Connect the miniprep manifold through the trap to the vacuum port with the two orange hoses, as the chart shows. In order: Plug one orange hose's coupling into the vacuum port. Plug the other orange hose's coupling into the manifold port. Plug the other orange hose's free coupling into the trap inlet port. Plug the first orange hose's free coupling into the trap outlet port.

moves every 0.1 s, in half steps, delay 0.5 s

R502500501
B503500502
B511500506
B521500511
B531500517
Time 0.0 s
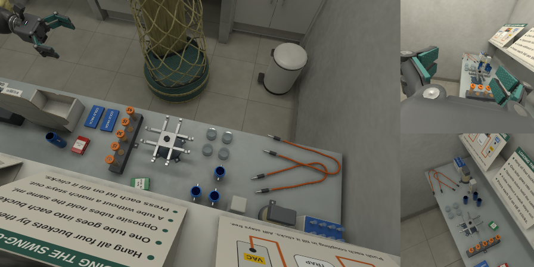C567 R383655403596507473472509404112e278656527

B540501523
R507498498 B549501528
B555501529
R506500500 B561502533
B565502536
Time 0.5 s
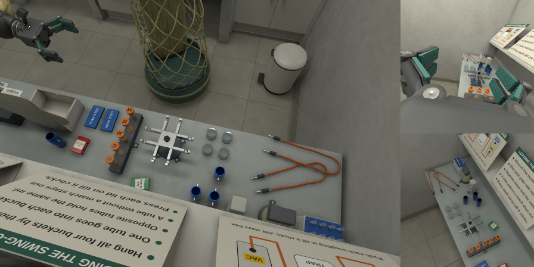C567 R394655391597507477476509403112e283656515

B567502536
B567502536
B565502536
B563502534
B559502532
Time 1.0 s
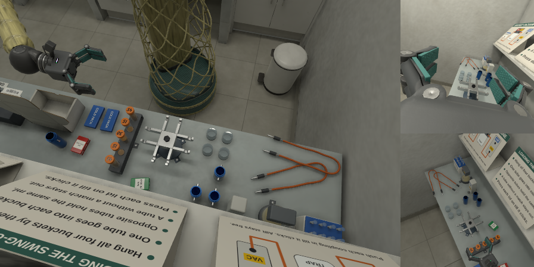C567 R427655360599507488487509401112e304656467

B551502528
B544501523
B535501517
R499496508 B525501513
R499498506 B514501508
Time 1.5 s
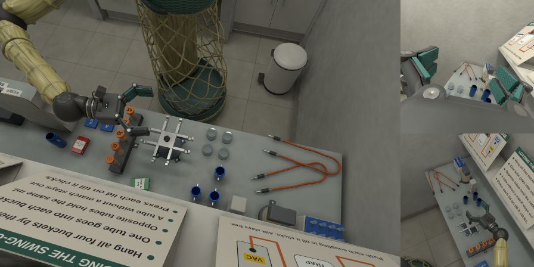C567 R471655328600507501500509400112e335655418

hold
hold
hold
hold
hold
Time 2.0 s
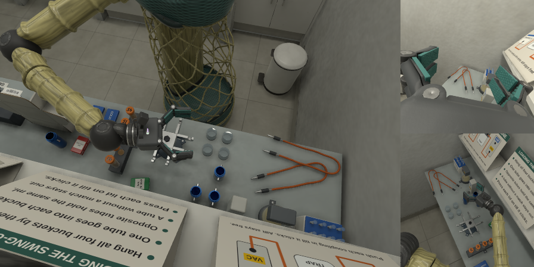C567 R495655315599507507507509401112e352655396

hold
hold
hold
hold
hold
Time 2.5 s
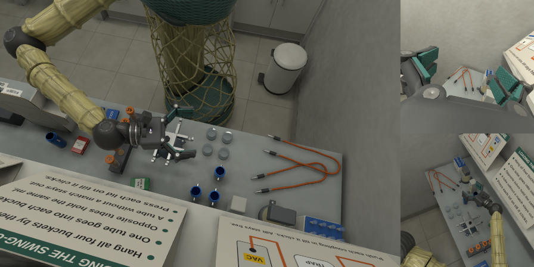C567 R495655316599507507506509401112e353656397

R515476514498494501500
R525450522498486504500
R538430527499476506500
R546426529499470506496e523456431
R551436528497466507500e532454423
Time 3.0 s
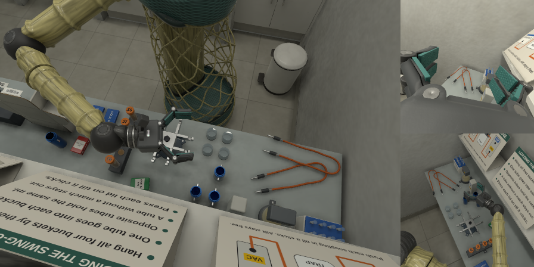C567 R494655315600507507506509401112e353656397

R550454524496464508495
R550472519496464508500
R551486514495464506495
R548494511495464506500
R547498509495462506496
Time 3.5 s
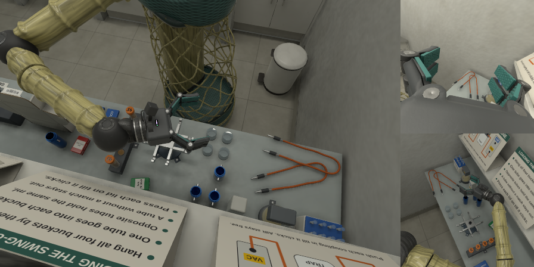C567 R503639321595512529528508404108e357644381

R546502507495464506500
R548502511495464506496
R551504514493464505500
R552504516492464506496
R552512516492462506500
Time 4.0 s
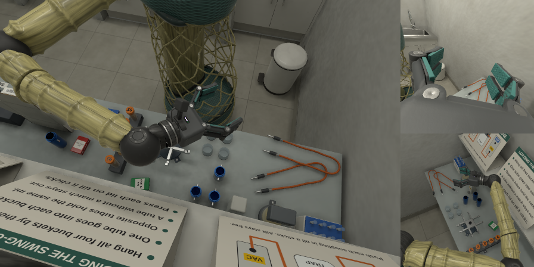C567 R517634326578519559559507419093e372622358

R551518514491464504500
R549524515491464504497
R545528513492464503495e606464457
R542536512492462503500e608474460
R540542509492464503500
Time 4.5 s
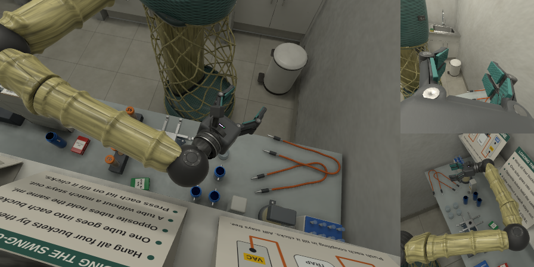C567 R530636328553527581583506444085e397598339

R540544509493464500500
R542548512493464500496
R543552514491462501500
R542556512490462500500
R541562511492464498500e606516486
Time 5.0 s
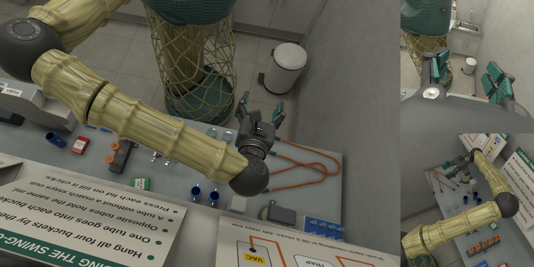C567 R542645331521534592597505476080e426587327

R538564510493464497500
R537568511493464497500
R540570512492464498500
R538574510492464498500e600532502
R537576511493462497500e598538506
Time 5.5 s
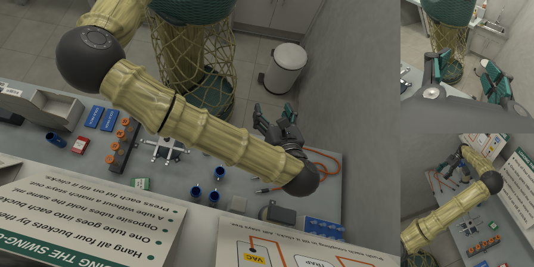C567 R554662334486541590599503514076e457588321

R536578510495462496500e594538511
R537580508494464495500e594540513
R537580508494464495500e592542517
R537578511494462495500e588538522
R537578511494462495500e594526531
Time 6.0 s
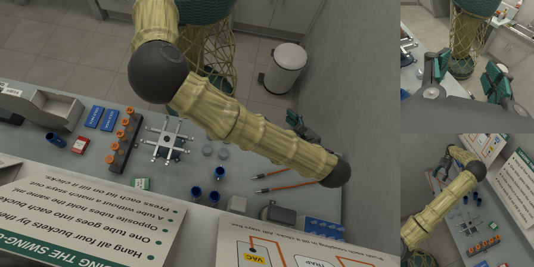C567 R563680336459545579590503544076e486596321

R538578510494462495500e602516539
R540578509494464495500
R542576508495464493500
R546572510496464491500
R550564512496468491500
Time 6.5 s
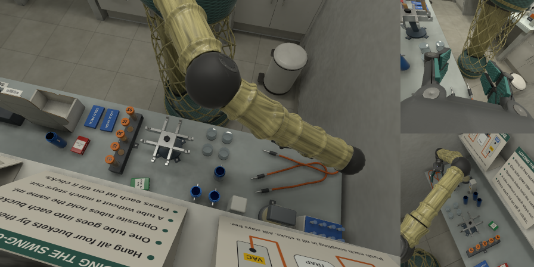C567 R574702338437551559569501573076e512607326

R542548512495476493500
R530530509497486495500e528522520
R518516505498492497500e511516509
R508508502498496497500e505506504
R503502501e500498500
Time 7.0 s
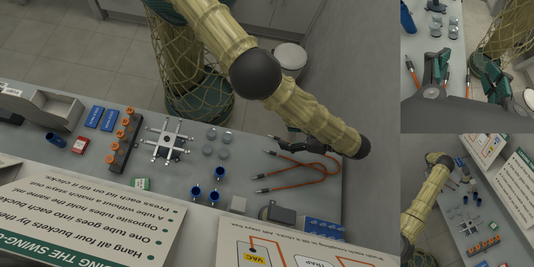C567 R586722341425556535542500591076e535616338

Re500494500
hold
hold
hold
hold
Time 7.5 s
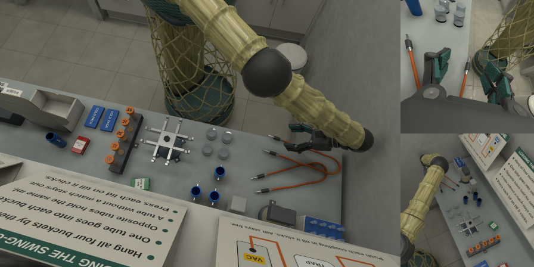C567 R590727342424559527534501594076e540620341

R494518509502502499478
R487536516502504499462
R484544516501504502500
R489540512500504500475e497528499
R494536509e500530500
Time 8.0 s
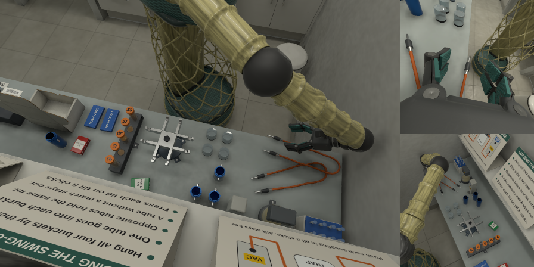C567 R590727342424559528535501594076e540620341

R498528504500500500491e503522505
R498516501e502514503
R501506502
R500502500
hold
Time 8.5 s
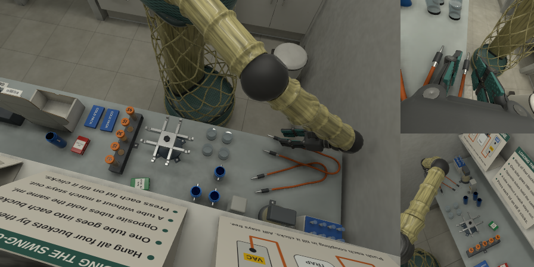C567 R587737345425559530538500593033e539626341

R500502500502500499476
hold
hold
hold
hold
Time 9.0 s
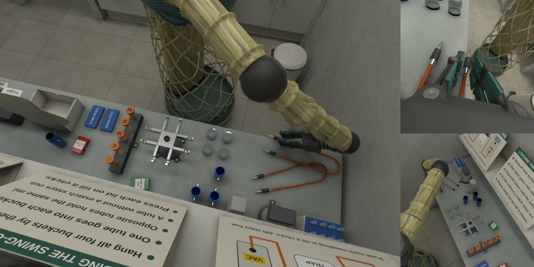C567 R587739345425558530537500593024e540628341

hold
R498478497499492498500
R494454492499484498500
R490436485500476500500
R482436484501470502500e492442491
R473452482499468503500
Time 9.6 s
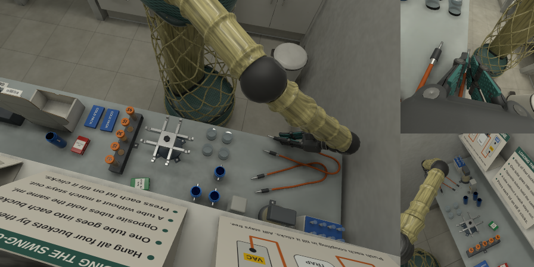C567 R587740345425558531537499593008e539628341

R463476482498466501500
R456494482500464500500
R454504483500464500500e484474491
R454510486500464500500e484480491
R454510483500464500500e488478493
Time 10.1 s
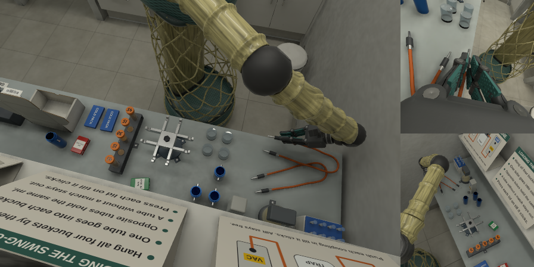C567 R584727342421559515518499598008e538614339

R454508483500464500500e486474493
R454508483500466500500e482478491
R456506479500466500500e483476492
R460506477500464500500e484474494
R463502477498464501500e484476494
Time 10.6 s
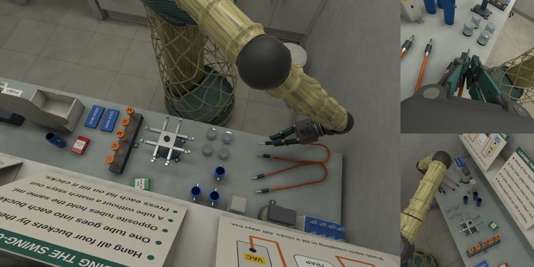C567 R572727337420559487484499599008e534605337

R463498474498466501500
R464496472500466500500
R466494468500464500500
R470490467500464500500e473468492
R472486466500464500500e466470489
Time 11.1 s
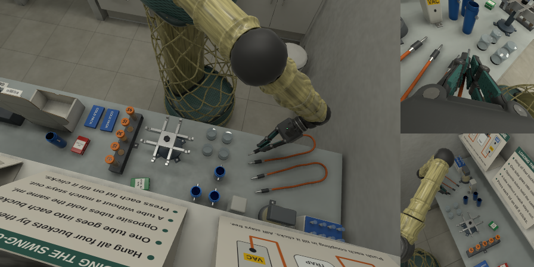C567 R560729331429559461452499588008e529599335

R471486464500466500500
R471486461500466500500
R473492460500464500500
R472498459500464500500e464480490
R472510459500468500500
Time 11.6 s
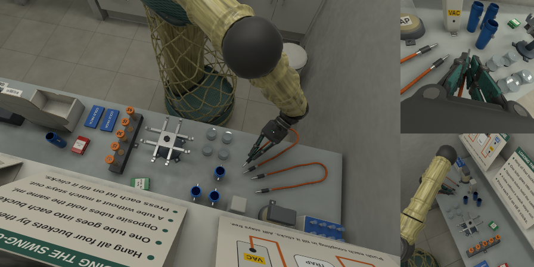C567 R551727323446559440426500567008e522590333

R475520459500472500500
R480520467500478500500
R488516482500484500500
R493508490
R497504495500496500500
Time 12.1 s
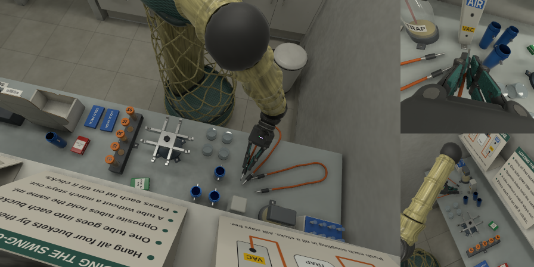C567 R543726312468559426408499539008e513583331

hold
R500500500
Re493504497
R500498500
hold
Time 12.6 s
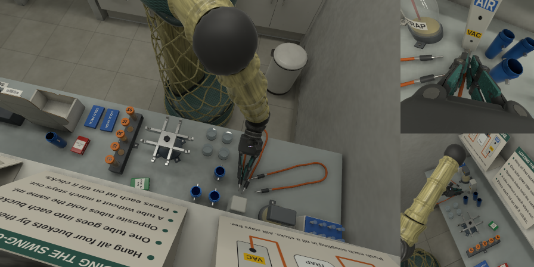C567 R539730305480559422403500525008e511584330

hold
R496500483497502499500
R491502470
R491502465500502500500
R493500468500502500500
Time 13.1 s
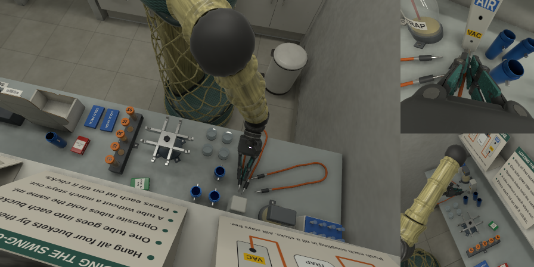C567 R539730305480559422403500524008e510584329

R494498477e487502495
R496500483
hold
hold
R500498500
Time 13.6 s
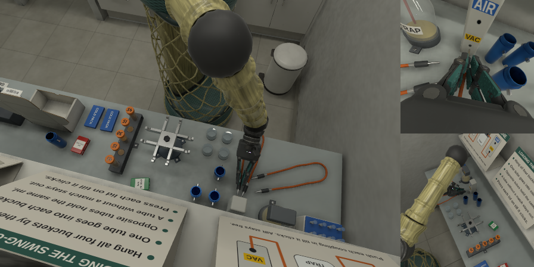C567 R537731298479558422403500526008e508584329

hold
hold
hold
R498498489
R495498479
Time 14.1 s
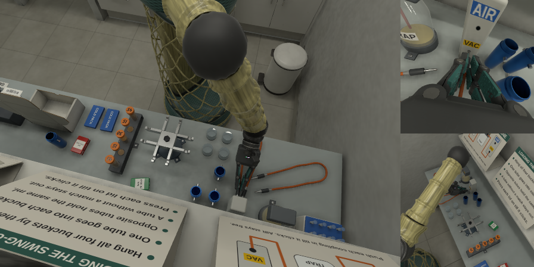C567 R536731295479558421403500526008e506585328

R494498473
R491500470
R492500467
R490500461e489506495
R492500460e486510493
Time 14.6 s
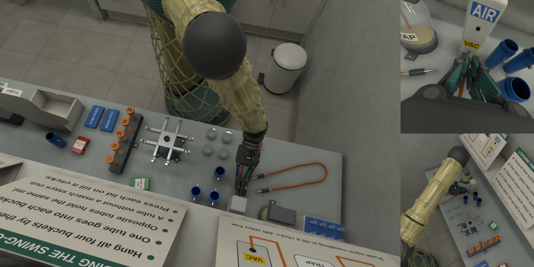C567 R536731294479559422403500526008e506584328

R490500456e489508495
R488500455
R488500457
R494502473
R497502488
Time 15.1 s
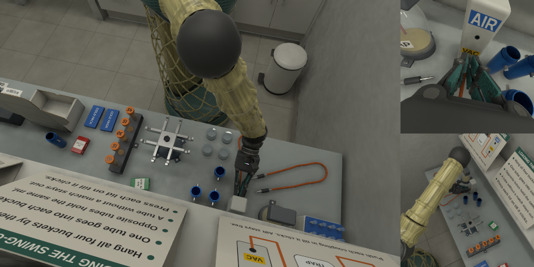C567 R535730290480561423403500525008e502583327

R496502491
R496502491
R498500489
hold
R496500491
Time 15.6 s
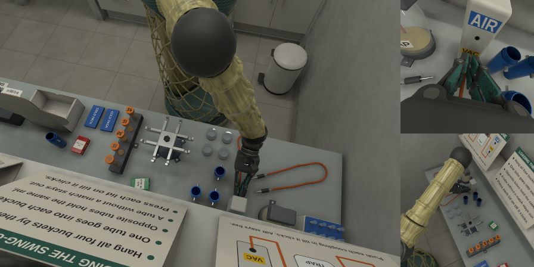C567 R535730290480561424403500525008e502583327

R498502497
R501502504
R502502506
hold
hold
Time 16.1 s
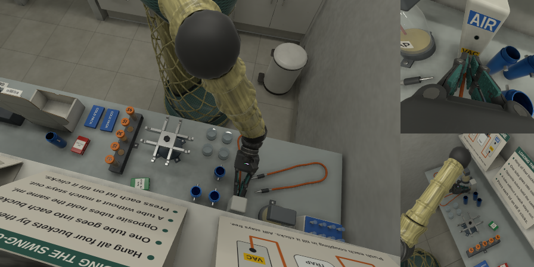C567 R535730290480560422403500525008e503583327

R501498502500500500500 B500500500
hold
R501498502
hold
R501498502500500500523
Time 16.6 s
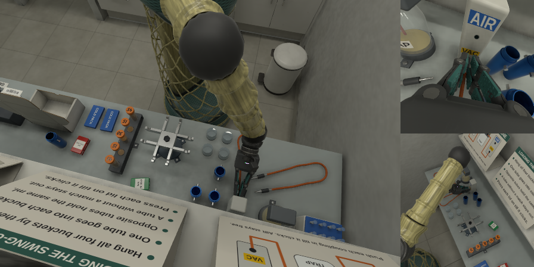C567 R535731290479558421403500526008e505584328

hold
hold
hold
hold
R501480509500506500500
R505458518500516500507
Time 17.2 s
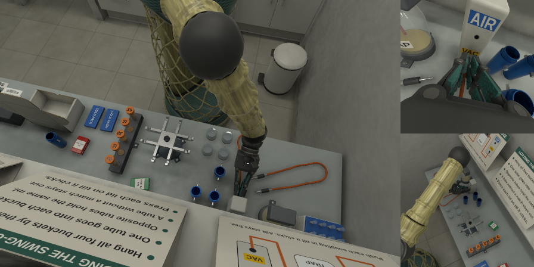C567 R535730290479558421403500526013e505584328

R518444519500526500500e502466511
R526444514500532500521
R538462503500536500500
R549484493500538500515
R555498489500540500500e543534507
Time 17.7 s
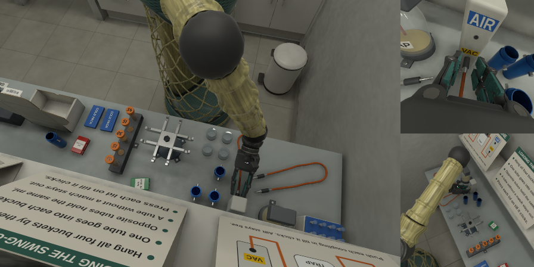C567 R535728291476558422404500529032e505581329

R554504490500538500507e541544503
R550510492500538500500e544552504
R550514495500538500500e543552507
R548518496500536500503e543560507
R545518498497536499500e539560507
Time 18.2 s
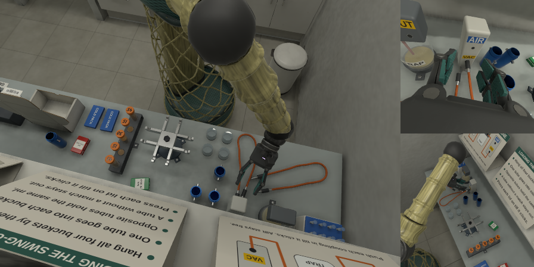C567 R545718292453558433418500557066e513581332

R542522501497536499500e537564508
R540524502500536500500
R538526503500536500500
R538528506500532500500
R529526504500524500500
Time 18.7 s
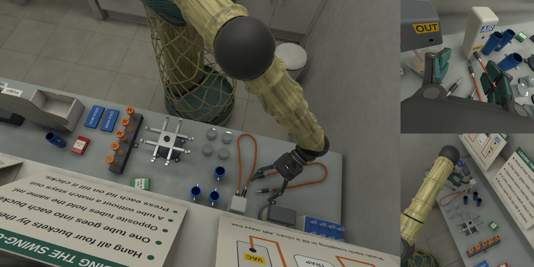C567 R559722291431558457447500585075e524596333

R521522505499516498500
R511514505499510498500
R505508504
R503504501500502500500
hold
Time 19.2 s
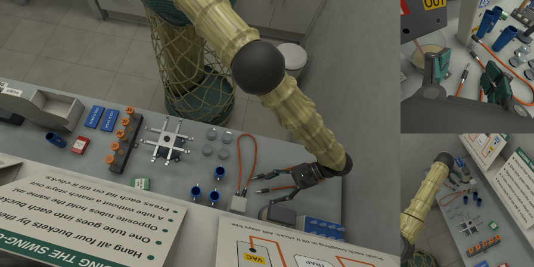C567 R569729291421558479474500597075e534614337

hold
hold
R493518505498502501464
R487536506498504501460e497530499
R491540504500504500460e497536499
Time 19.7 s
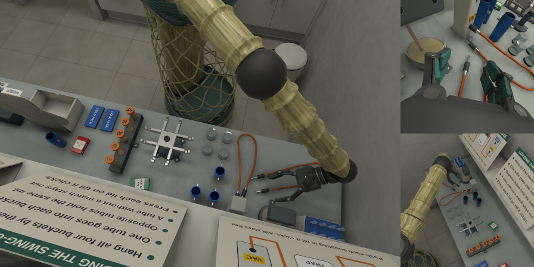C567 R571732292420558485481500598075e536618338

R497530499500502500469e499528503
R501518502
R499508503
hold
R500506500502500499476
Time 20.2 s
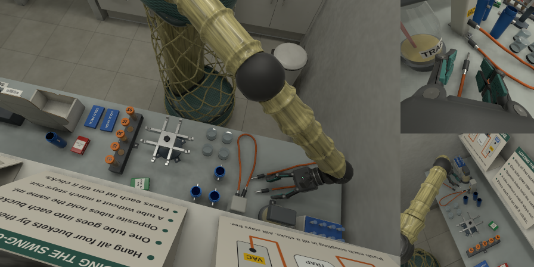C567 R569738292419557486484500599032e535623338

hold
hold
hold
hold
hold
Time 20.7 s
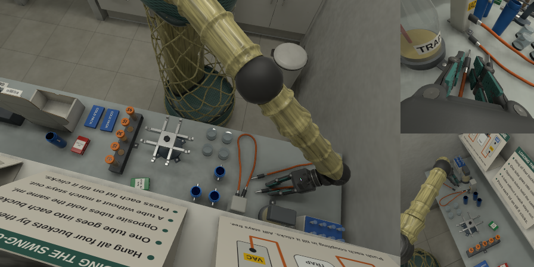C567 R570740293419557487484500599013e536626339

R503480498497498499500
R514458495497494499500
R541450496500484500500
R566460501500472500500
R582480502500466500500
R585496500500464500500e544506533
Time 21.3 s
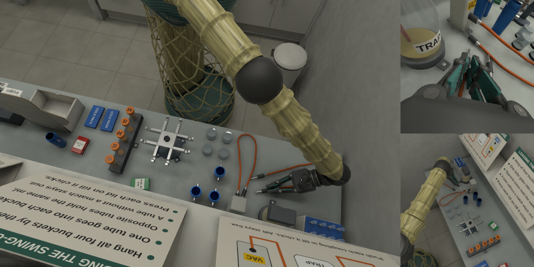C567 R570739292419557486483500599008e536624338

R579502499498462501500e541508532
R569500499498462501500e534498525
R556498500500462500500
R546498500500462500500
R530496499500462500500
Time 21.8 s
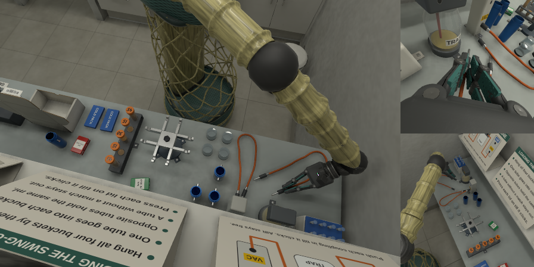C567 R587731292425557467460500591008e545619345

R521494498499462498500
R513494498502462499500e490458492
R509494499500464500500e484458491
R507498495500464500500e488462493
R508502494500464500500e489466495
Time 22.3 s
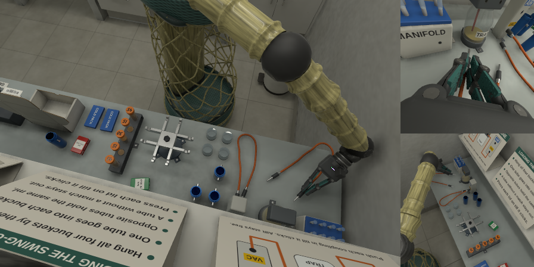C567 R601731291441556443430500572008e552615350

R505510494500466500500e488476493
R507508493500470500500e492482496
R503510493501478502500e493488497
R502506496500484500500e492490496
R503500498
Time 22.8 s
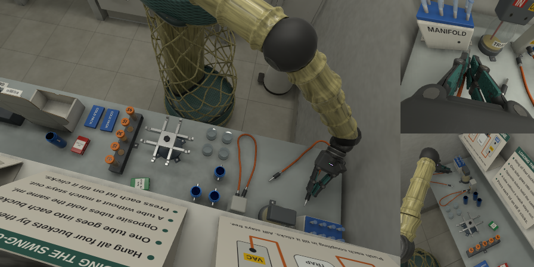C567 R604730290464557426410500543008e549605349

R502500499500496500500
hold
hold
hold
hold
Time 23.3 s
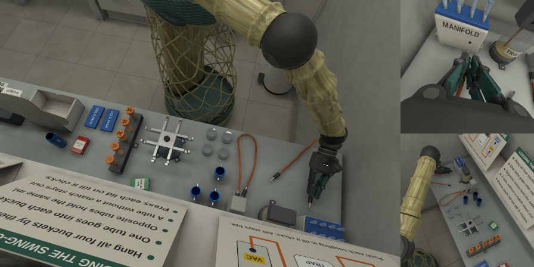C567 R605732288479557420403500526008e548602348

hold
R495498486
R492498471502500499500
R491500470
R494500477
R495500482500500500500
R497498485
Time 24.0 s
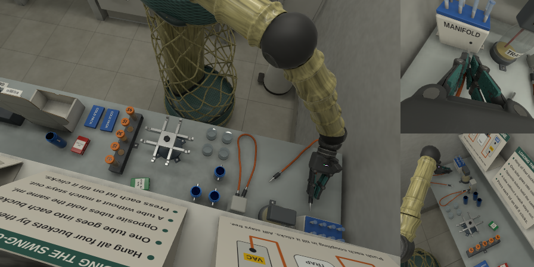C567 R605732287479557420403500525008e547602347

hold
hold
hold
hold
hold
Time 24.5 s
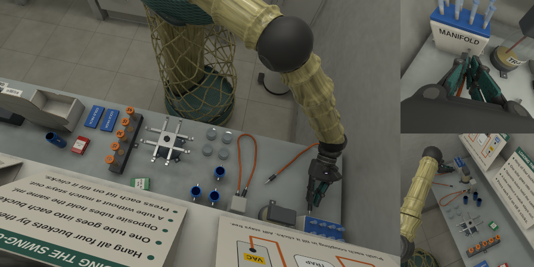C567 R603732281480558421403500525008e545602346

R497500488
R494500477e489508491
R494500473e487512487
R491498470
R490498464
R487500456
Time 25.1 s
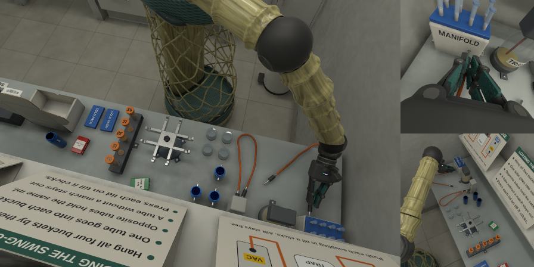C567 R603732280480558421403500525008e545603345

R484502445
R483502444493502500500
R487502456
R489502459
R492502474
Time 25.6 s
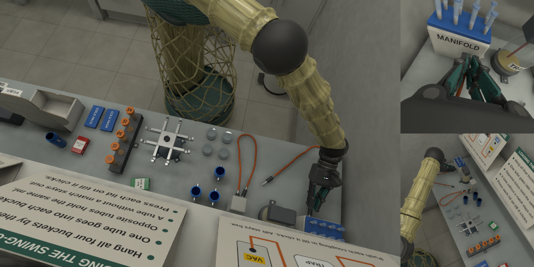C567 R602732276480560422403500525009e542603343

R495502489
R494502492e507510503
R497502492
hold
hold
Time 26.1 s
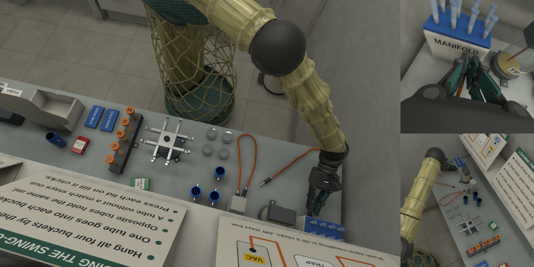C567 R602732274480561423403500525008e542603343

R499502498
R501502504
R502502506498500501500
hold
hold
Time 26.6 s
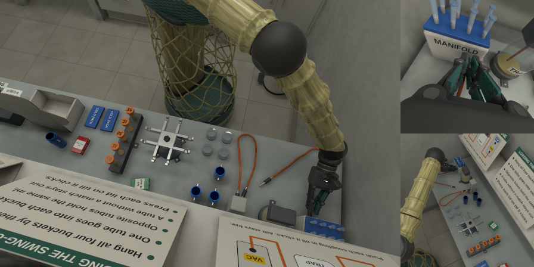C567 R602732275480559422403500525008e542603343

R500498500500500500500 B500500500
hold
hold
hold
R501500502500500500523
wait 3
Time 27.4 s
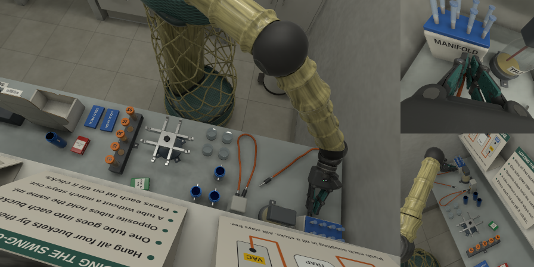C567 R602732275479558421403500526008e543603344

hold
hold
R499490503
R501468512
R499444520500504500506
R493426532500512500500e489442502
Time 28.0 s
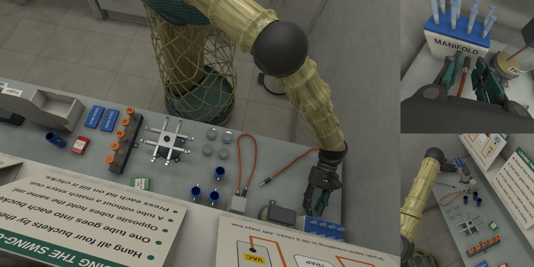C567 R602732275479558421403500526032e543604344

R479434541500520500524e487446502
R461472549500528500500e495472503
R450510554501536502520e504504502
R446532552501540502500e503524498
R444536548500540500507e501530494
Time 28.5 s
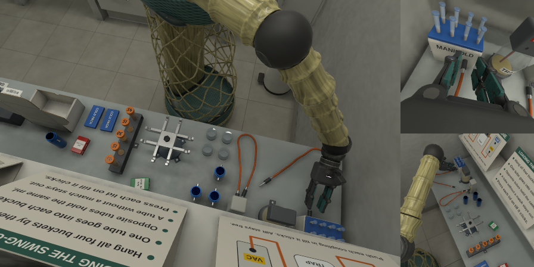C567 R601721279477558422404501529038e542594345

R440538544500540500500e496534491
R441532541503540501500e492530488
R444530536503536501500e489526488
R452528533500530500500e489526488
R467526530500522500500
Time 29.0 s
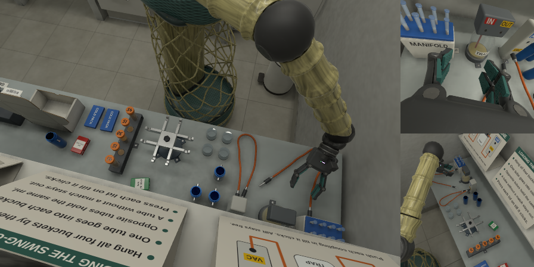C567 R589722292454558433418501557076e542594344

R481520525501514502500
R490512517
R496506508500502500500
R498502504
hold
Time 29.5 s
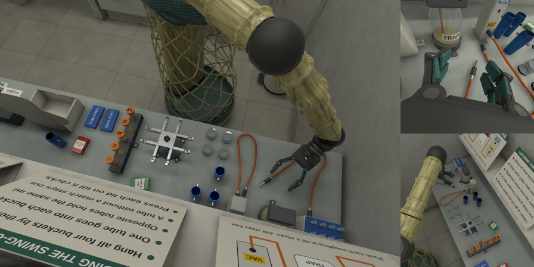C567 R575730302437558449438501578075e539601342

hold
R492518503500500500464
R485536506500498500460
R486540505502498499460e499528496
R494532502500500500462e498526497
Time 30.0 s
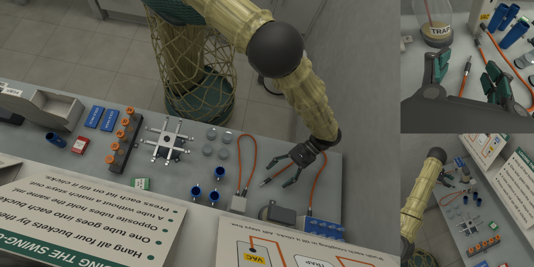C567 R574732304435558451440500580075e540602342

R500518500500500500500
R501508502
R501508502500500500474
hold
hold
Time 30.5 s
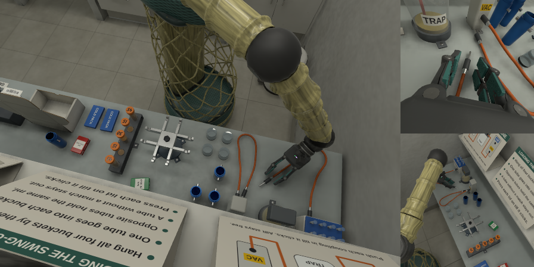C567 R571739305435558451440500580026e540607341

R501506497
R499506498501498497500
hold
hold
R501482497500498500500
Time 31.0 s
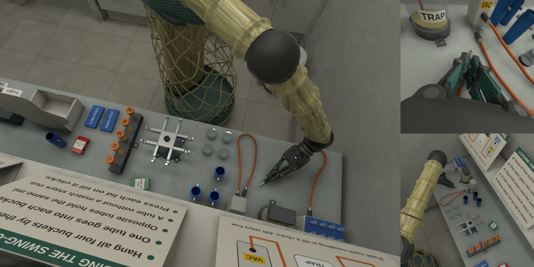C567 R571740305434558451440499580009e540608342

R504454495500492500500
R507428493500482500500e484430499
R510420493500474500500e479426498
R510436490500470500500
R514454488500466500500
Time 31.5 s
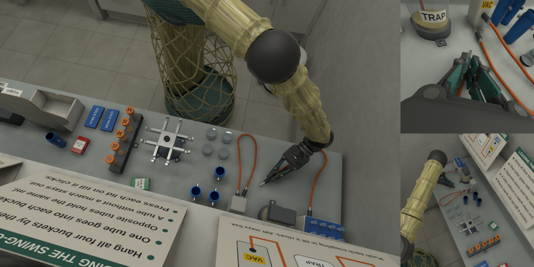C567 R571739305435558450439500579009e540606341

R516464489500464500500
R515462490500462500500e486450505
R512462489500462500500e480452502
R513466487500464500500e481454504
R513470484500466500500e481458504
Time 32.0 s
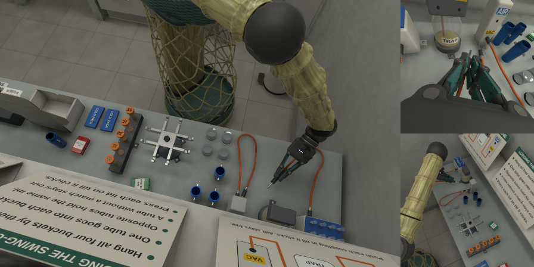C567 R574722302450558436421500562009e536588342

R511472480500468500500e474464498
R504482473500476500500
R497490471500486500500
R497498478500492500500
R501498487
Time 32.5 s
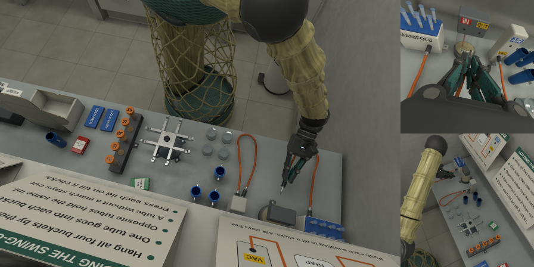C567 R578713299475558423405500531009e532575343

R502498496500498500500
R500498500
hold
hold
hold
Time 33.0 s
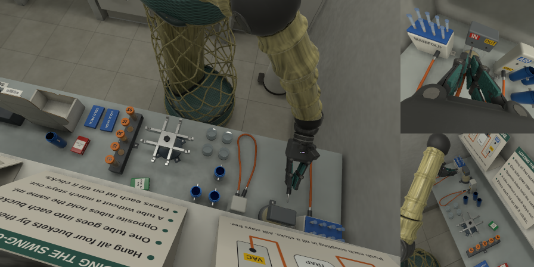C567 R578710292485558420402500518009e527571342

hold
hold
hold
R498498487
R495498475499498498500
R495498475
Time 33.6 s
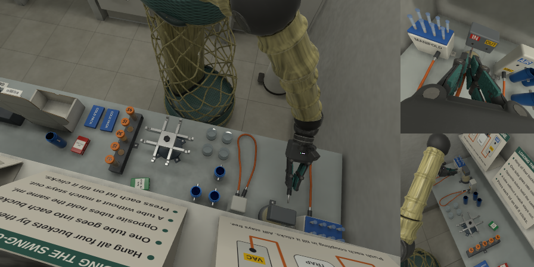C567 R578710292485558420402500518009e527571342

R495498479
R496498483e487502492
R497498488
R498500494
R501500497
hold
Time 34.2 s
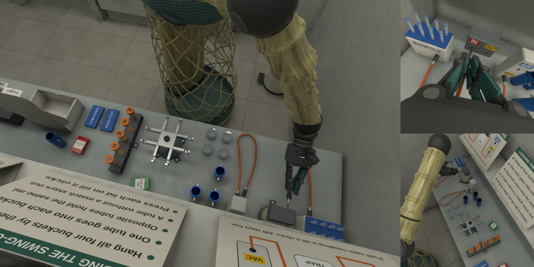C567 R577710288486558420402501517009e526571341

hold
R498498489
R495498479
R494498473
R492500464
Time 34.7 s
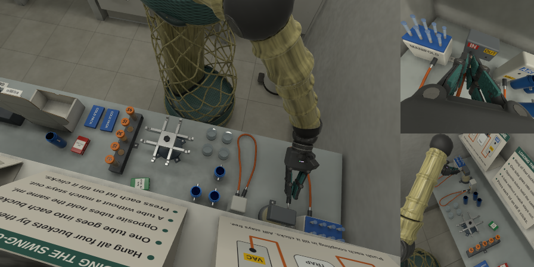C567 R577710285486558420402500517009e524572340

R492500460e489508491
R489500456e488510489
R488500447e488512489
R484502438
R485502442
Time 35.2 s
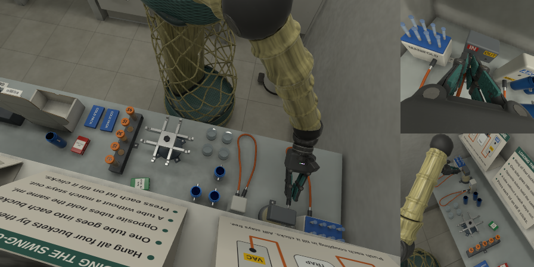C567 R576710282486559421402500518009e523572339

R489500459
R495500475
R498500489
R497500492
R499500491
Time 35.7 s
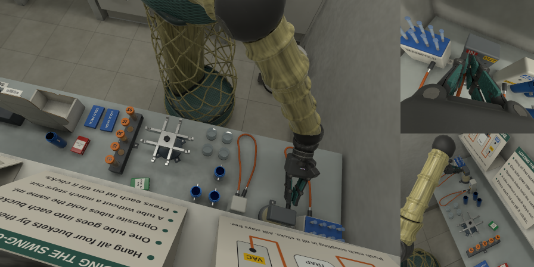C567 R575710279487562423401500517009e520572338

hold
hold
R502500499
R503500505
R502500506
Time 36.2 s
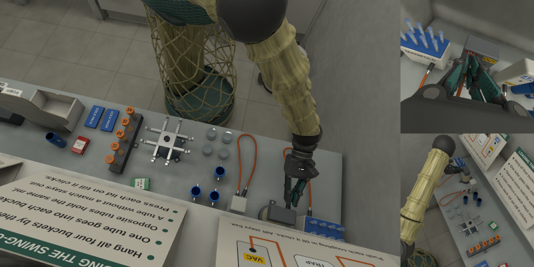C567 R575710279487559421401501517009e521572339

R502500506
hold
hold
R501498502
hold
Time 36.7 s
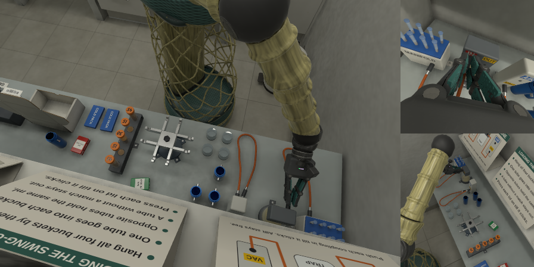C567 R575710279486558420402500518009e523572339

hold
hold
R501498502500500500500
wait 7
R500498500500500500523
hold
hold
hold
R499498503
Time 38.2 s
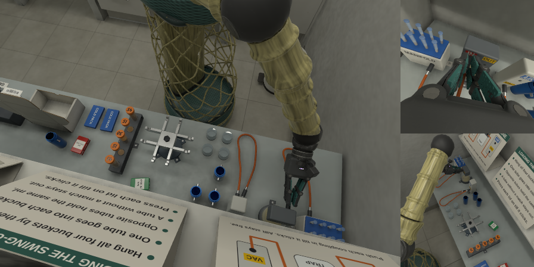C567 R575710279486558420402500518009e523572339

R502480511500496500500
R505456521500492500506
R485444532e474446511
R459448540500502500515e464448508
R431484538500512500500e470472499
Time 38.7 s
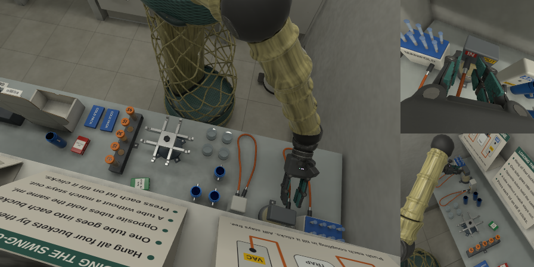C567 R575709279486558420402500518032e523572339

R416528533500520500500e485506489
R421564533500524500503e502538482
R433582534498522501500e512558479
R451588531498518501500e520570479
R465584527500512500500e523570484
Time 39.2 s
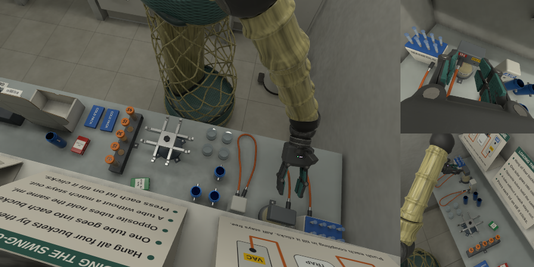C567 R567699288486558420402501518047e516561341

R476568519501506502500e519554489
R486546512e513538494
R495524506
R498512504
hold
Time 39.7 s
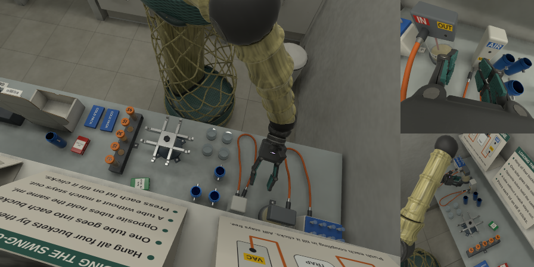C567 R551719296472557423406501534050e519575336

R498502501
hold
hold
hold
hold
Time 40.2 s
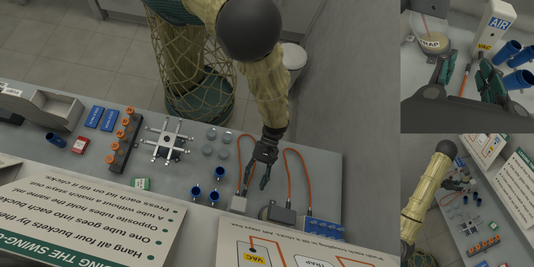C567 R549727298471557423406500535050e521581335

R501498502500500500471
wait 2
R500500500
R499502498
R494514495500502500500
R486526490
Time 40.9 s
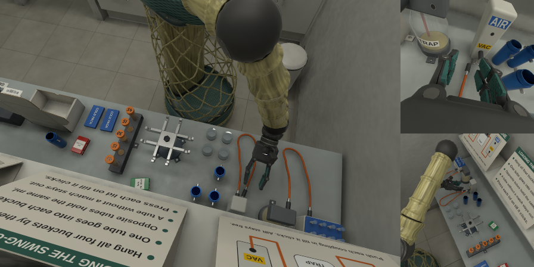C567 R549727298471558423406500535027e521581335

R484534487499502498500
R488536489499502498500e498534489
R491534494500502500500e502534492
R496530498e504528495
R500524500e505526497
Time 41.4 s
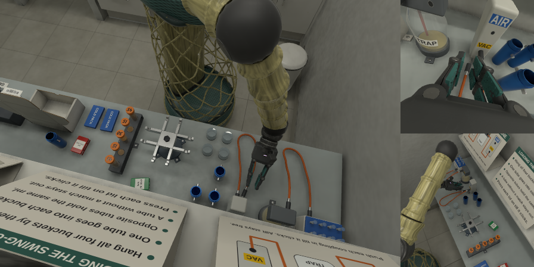C567 R547730296471558424407500536021e522584335

R500520500
R500512500
hold
R501506502500500500479
hold
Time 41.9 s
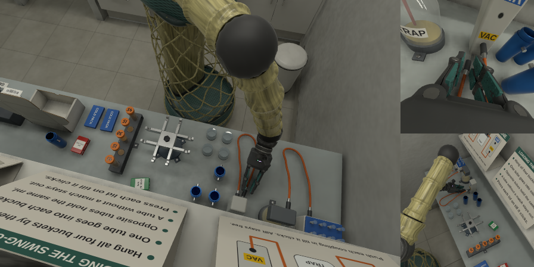C567 R545739295470557424407500537021e522592333

hold
R502504499
hold
hold
hold
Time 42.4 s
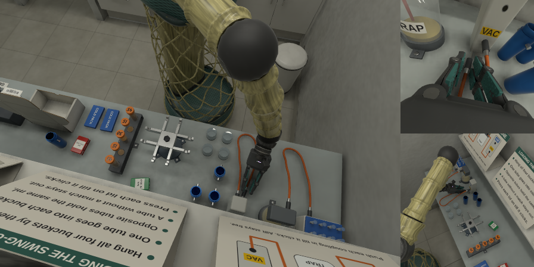C567 R545740295469557424407500537010e523593333

hold
R514486510502496499500
R532464519500494500500
R552440515500492500500e512452518
R568426507500492500500e508446519
R574426495500490500500e509448520
R571430487500486500500e510450522
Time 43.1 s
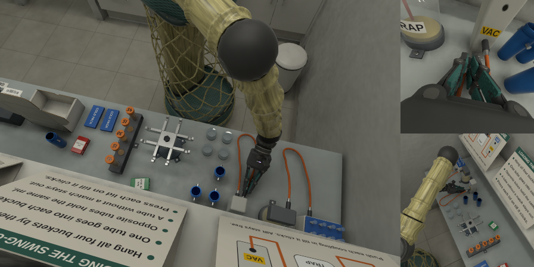C567 R546739295471557424407500536009e523592334

R548442492498480501500e499452516
R524450500498476501500e485452510
R509458503500482500500
R506462501
R506474498500498500500
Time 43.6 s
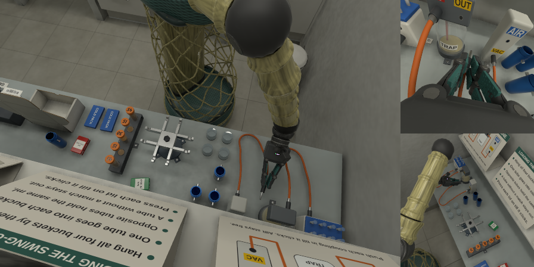C567 R564721296478557421404500527009e526578339

R504488499
hold
hold
hold
hold
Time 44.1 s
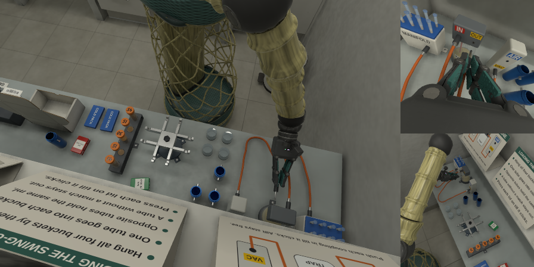C567 R568710295488557419401500515009e523568341

R497498488
R492498474
R491498472e483502490
R493498478500502500500e486504490
R496498483
R497498485
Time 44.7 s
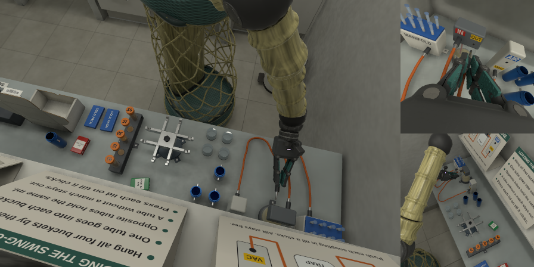C567 R568710295488557419401500515009e523568341

hold
hold
hold
hold
hold
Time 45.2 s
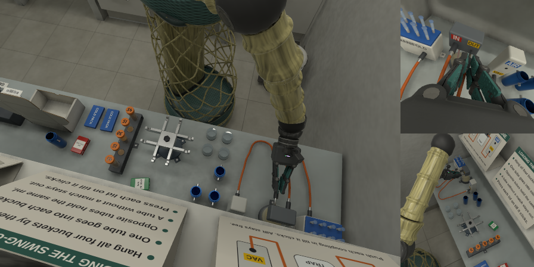C567 R566710289487557419401500516009e520568340

hold
R501498502
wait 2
R498500489
R495500479
R495500475
R493498468
R493498466
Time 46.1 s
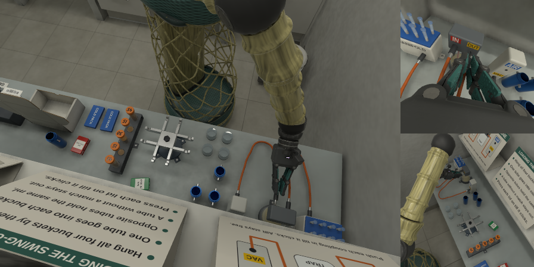C567 R566710288487557419401500516009e520568340

R492498460e486508490
R491500451
R489500452
R491498458
R493500461
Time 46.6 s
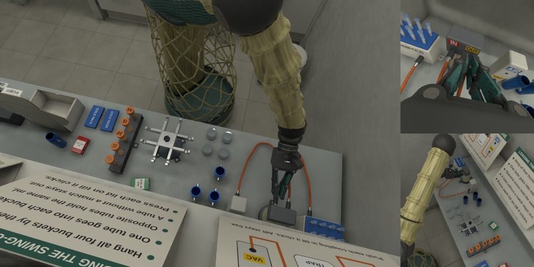C567 R565710285487559420401500516009e518568339

R493500476
R496500491
R498500494
R498500494
hold
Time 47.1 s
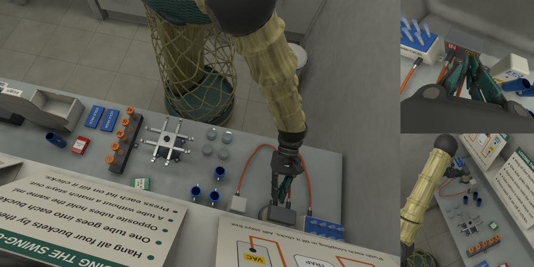C567 R565709282488561422401500515009e516568338

hold
R500500500
R503500508e502504499
Re502502499
R501500509500498500500
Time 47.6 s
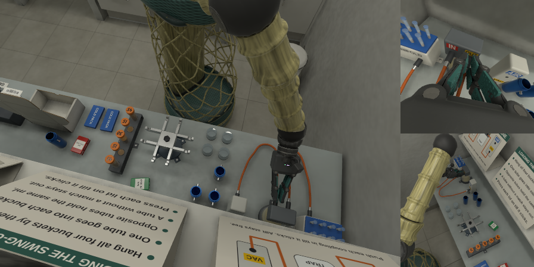C567 R564709282487558420401500516009e518568338

hold
hold
R501498502500500500500
hold
hold
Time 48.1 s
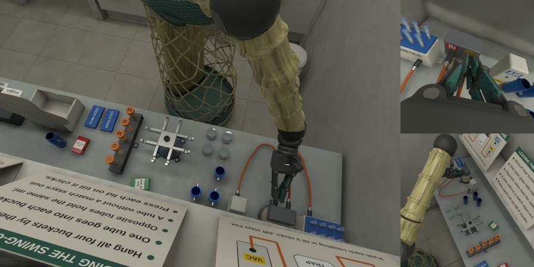C567 R565710282487557419401500516009e518569338

hold
R500498500500500500500
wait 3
R501500502500500500523
hold
hold
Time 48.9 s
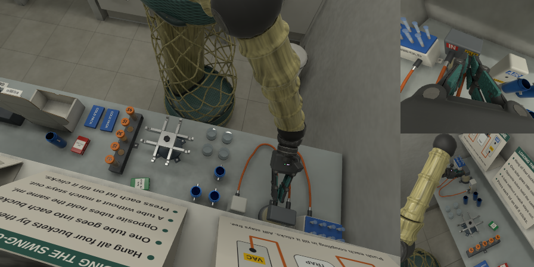C567 R565710282487556419401500516009e519569338

hold
hold
R500486507
R502468518502498499505
R504446524e483454514
R504428527500500500528e482444520
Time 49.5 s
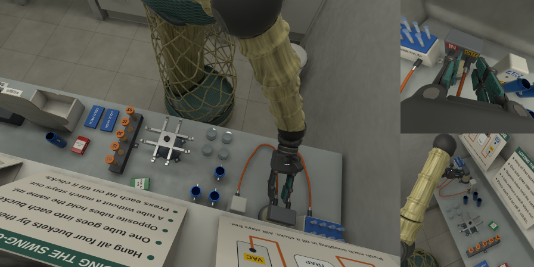C567 R565710282487557419401500516032e519569339

R503418529e479434526
R505414533500500500521e477430530
R504416531e477434530
R504422527e479442529
R503438522e483454524
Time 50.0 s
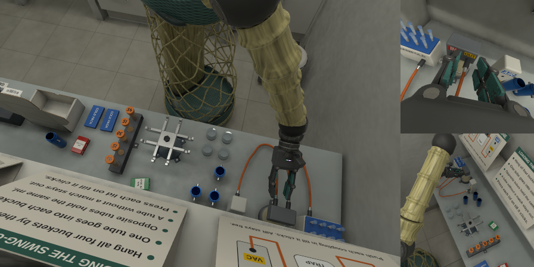C567 R565701286488557419401501515040e516560342

R504454517e488468518
R502474511e493482512
R501490504e499494506
Re501500502
hold
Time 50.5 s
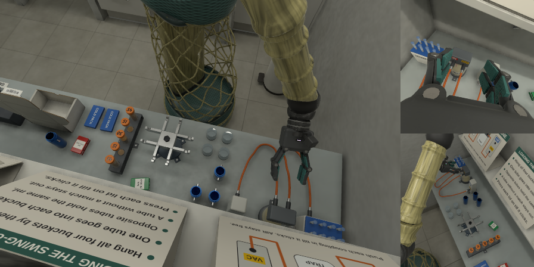C567 R566679294488557419401501515070e509543349

hold
hold
hold
hold
hold
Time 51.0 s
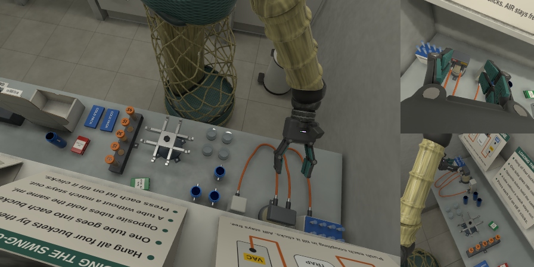C567 R566675296488557419401501515070e508540351

hold
hold
hold
hold
hold
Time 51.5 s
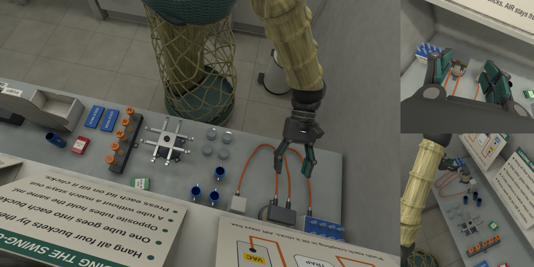C567 R566675296488557419401501515070e508540351

hold
hold
hold
hold
hold
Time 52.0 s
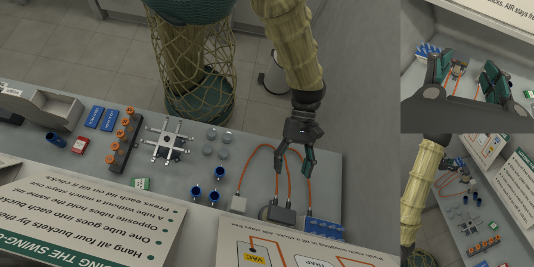C567 R566675296488557419401501515070e508540351

done
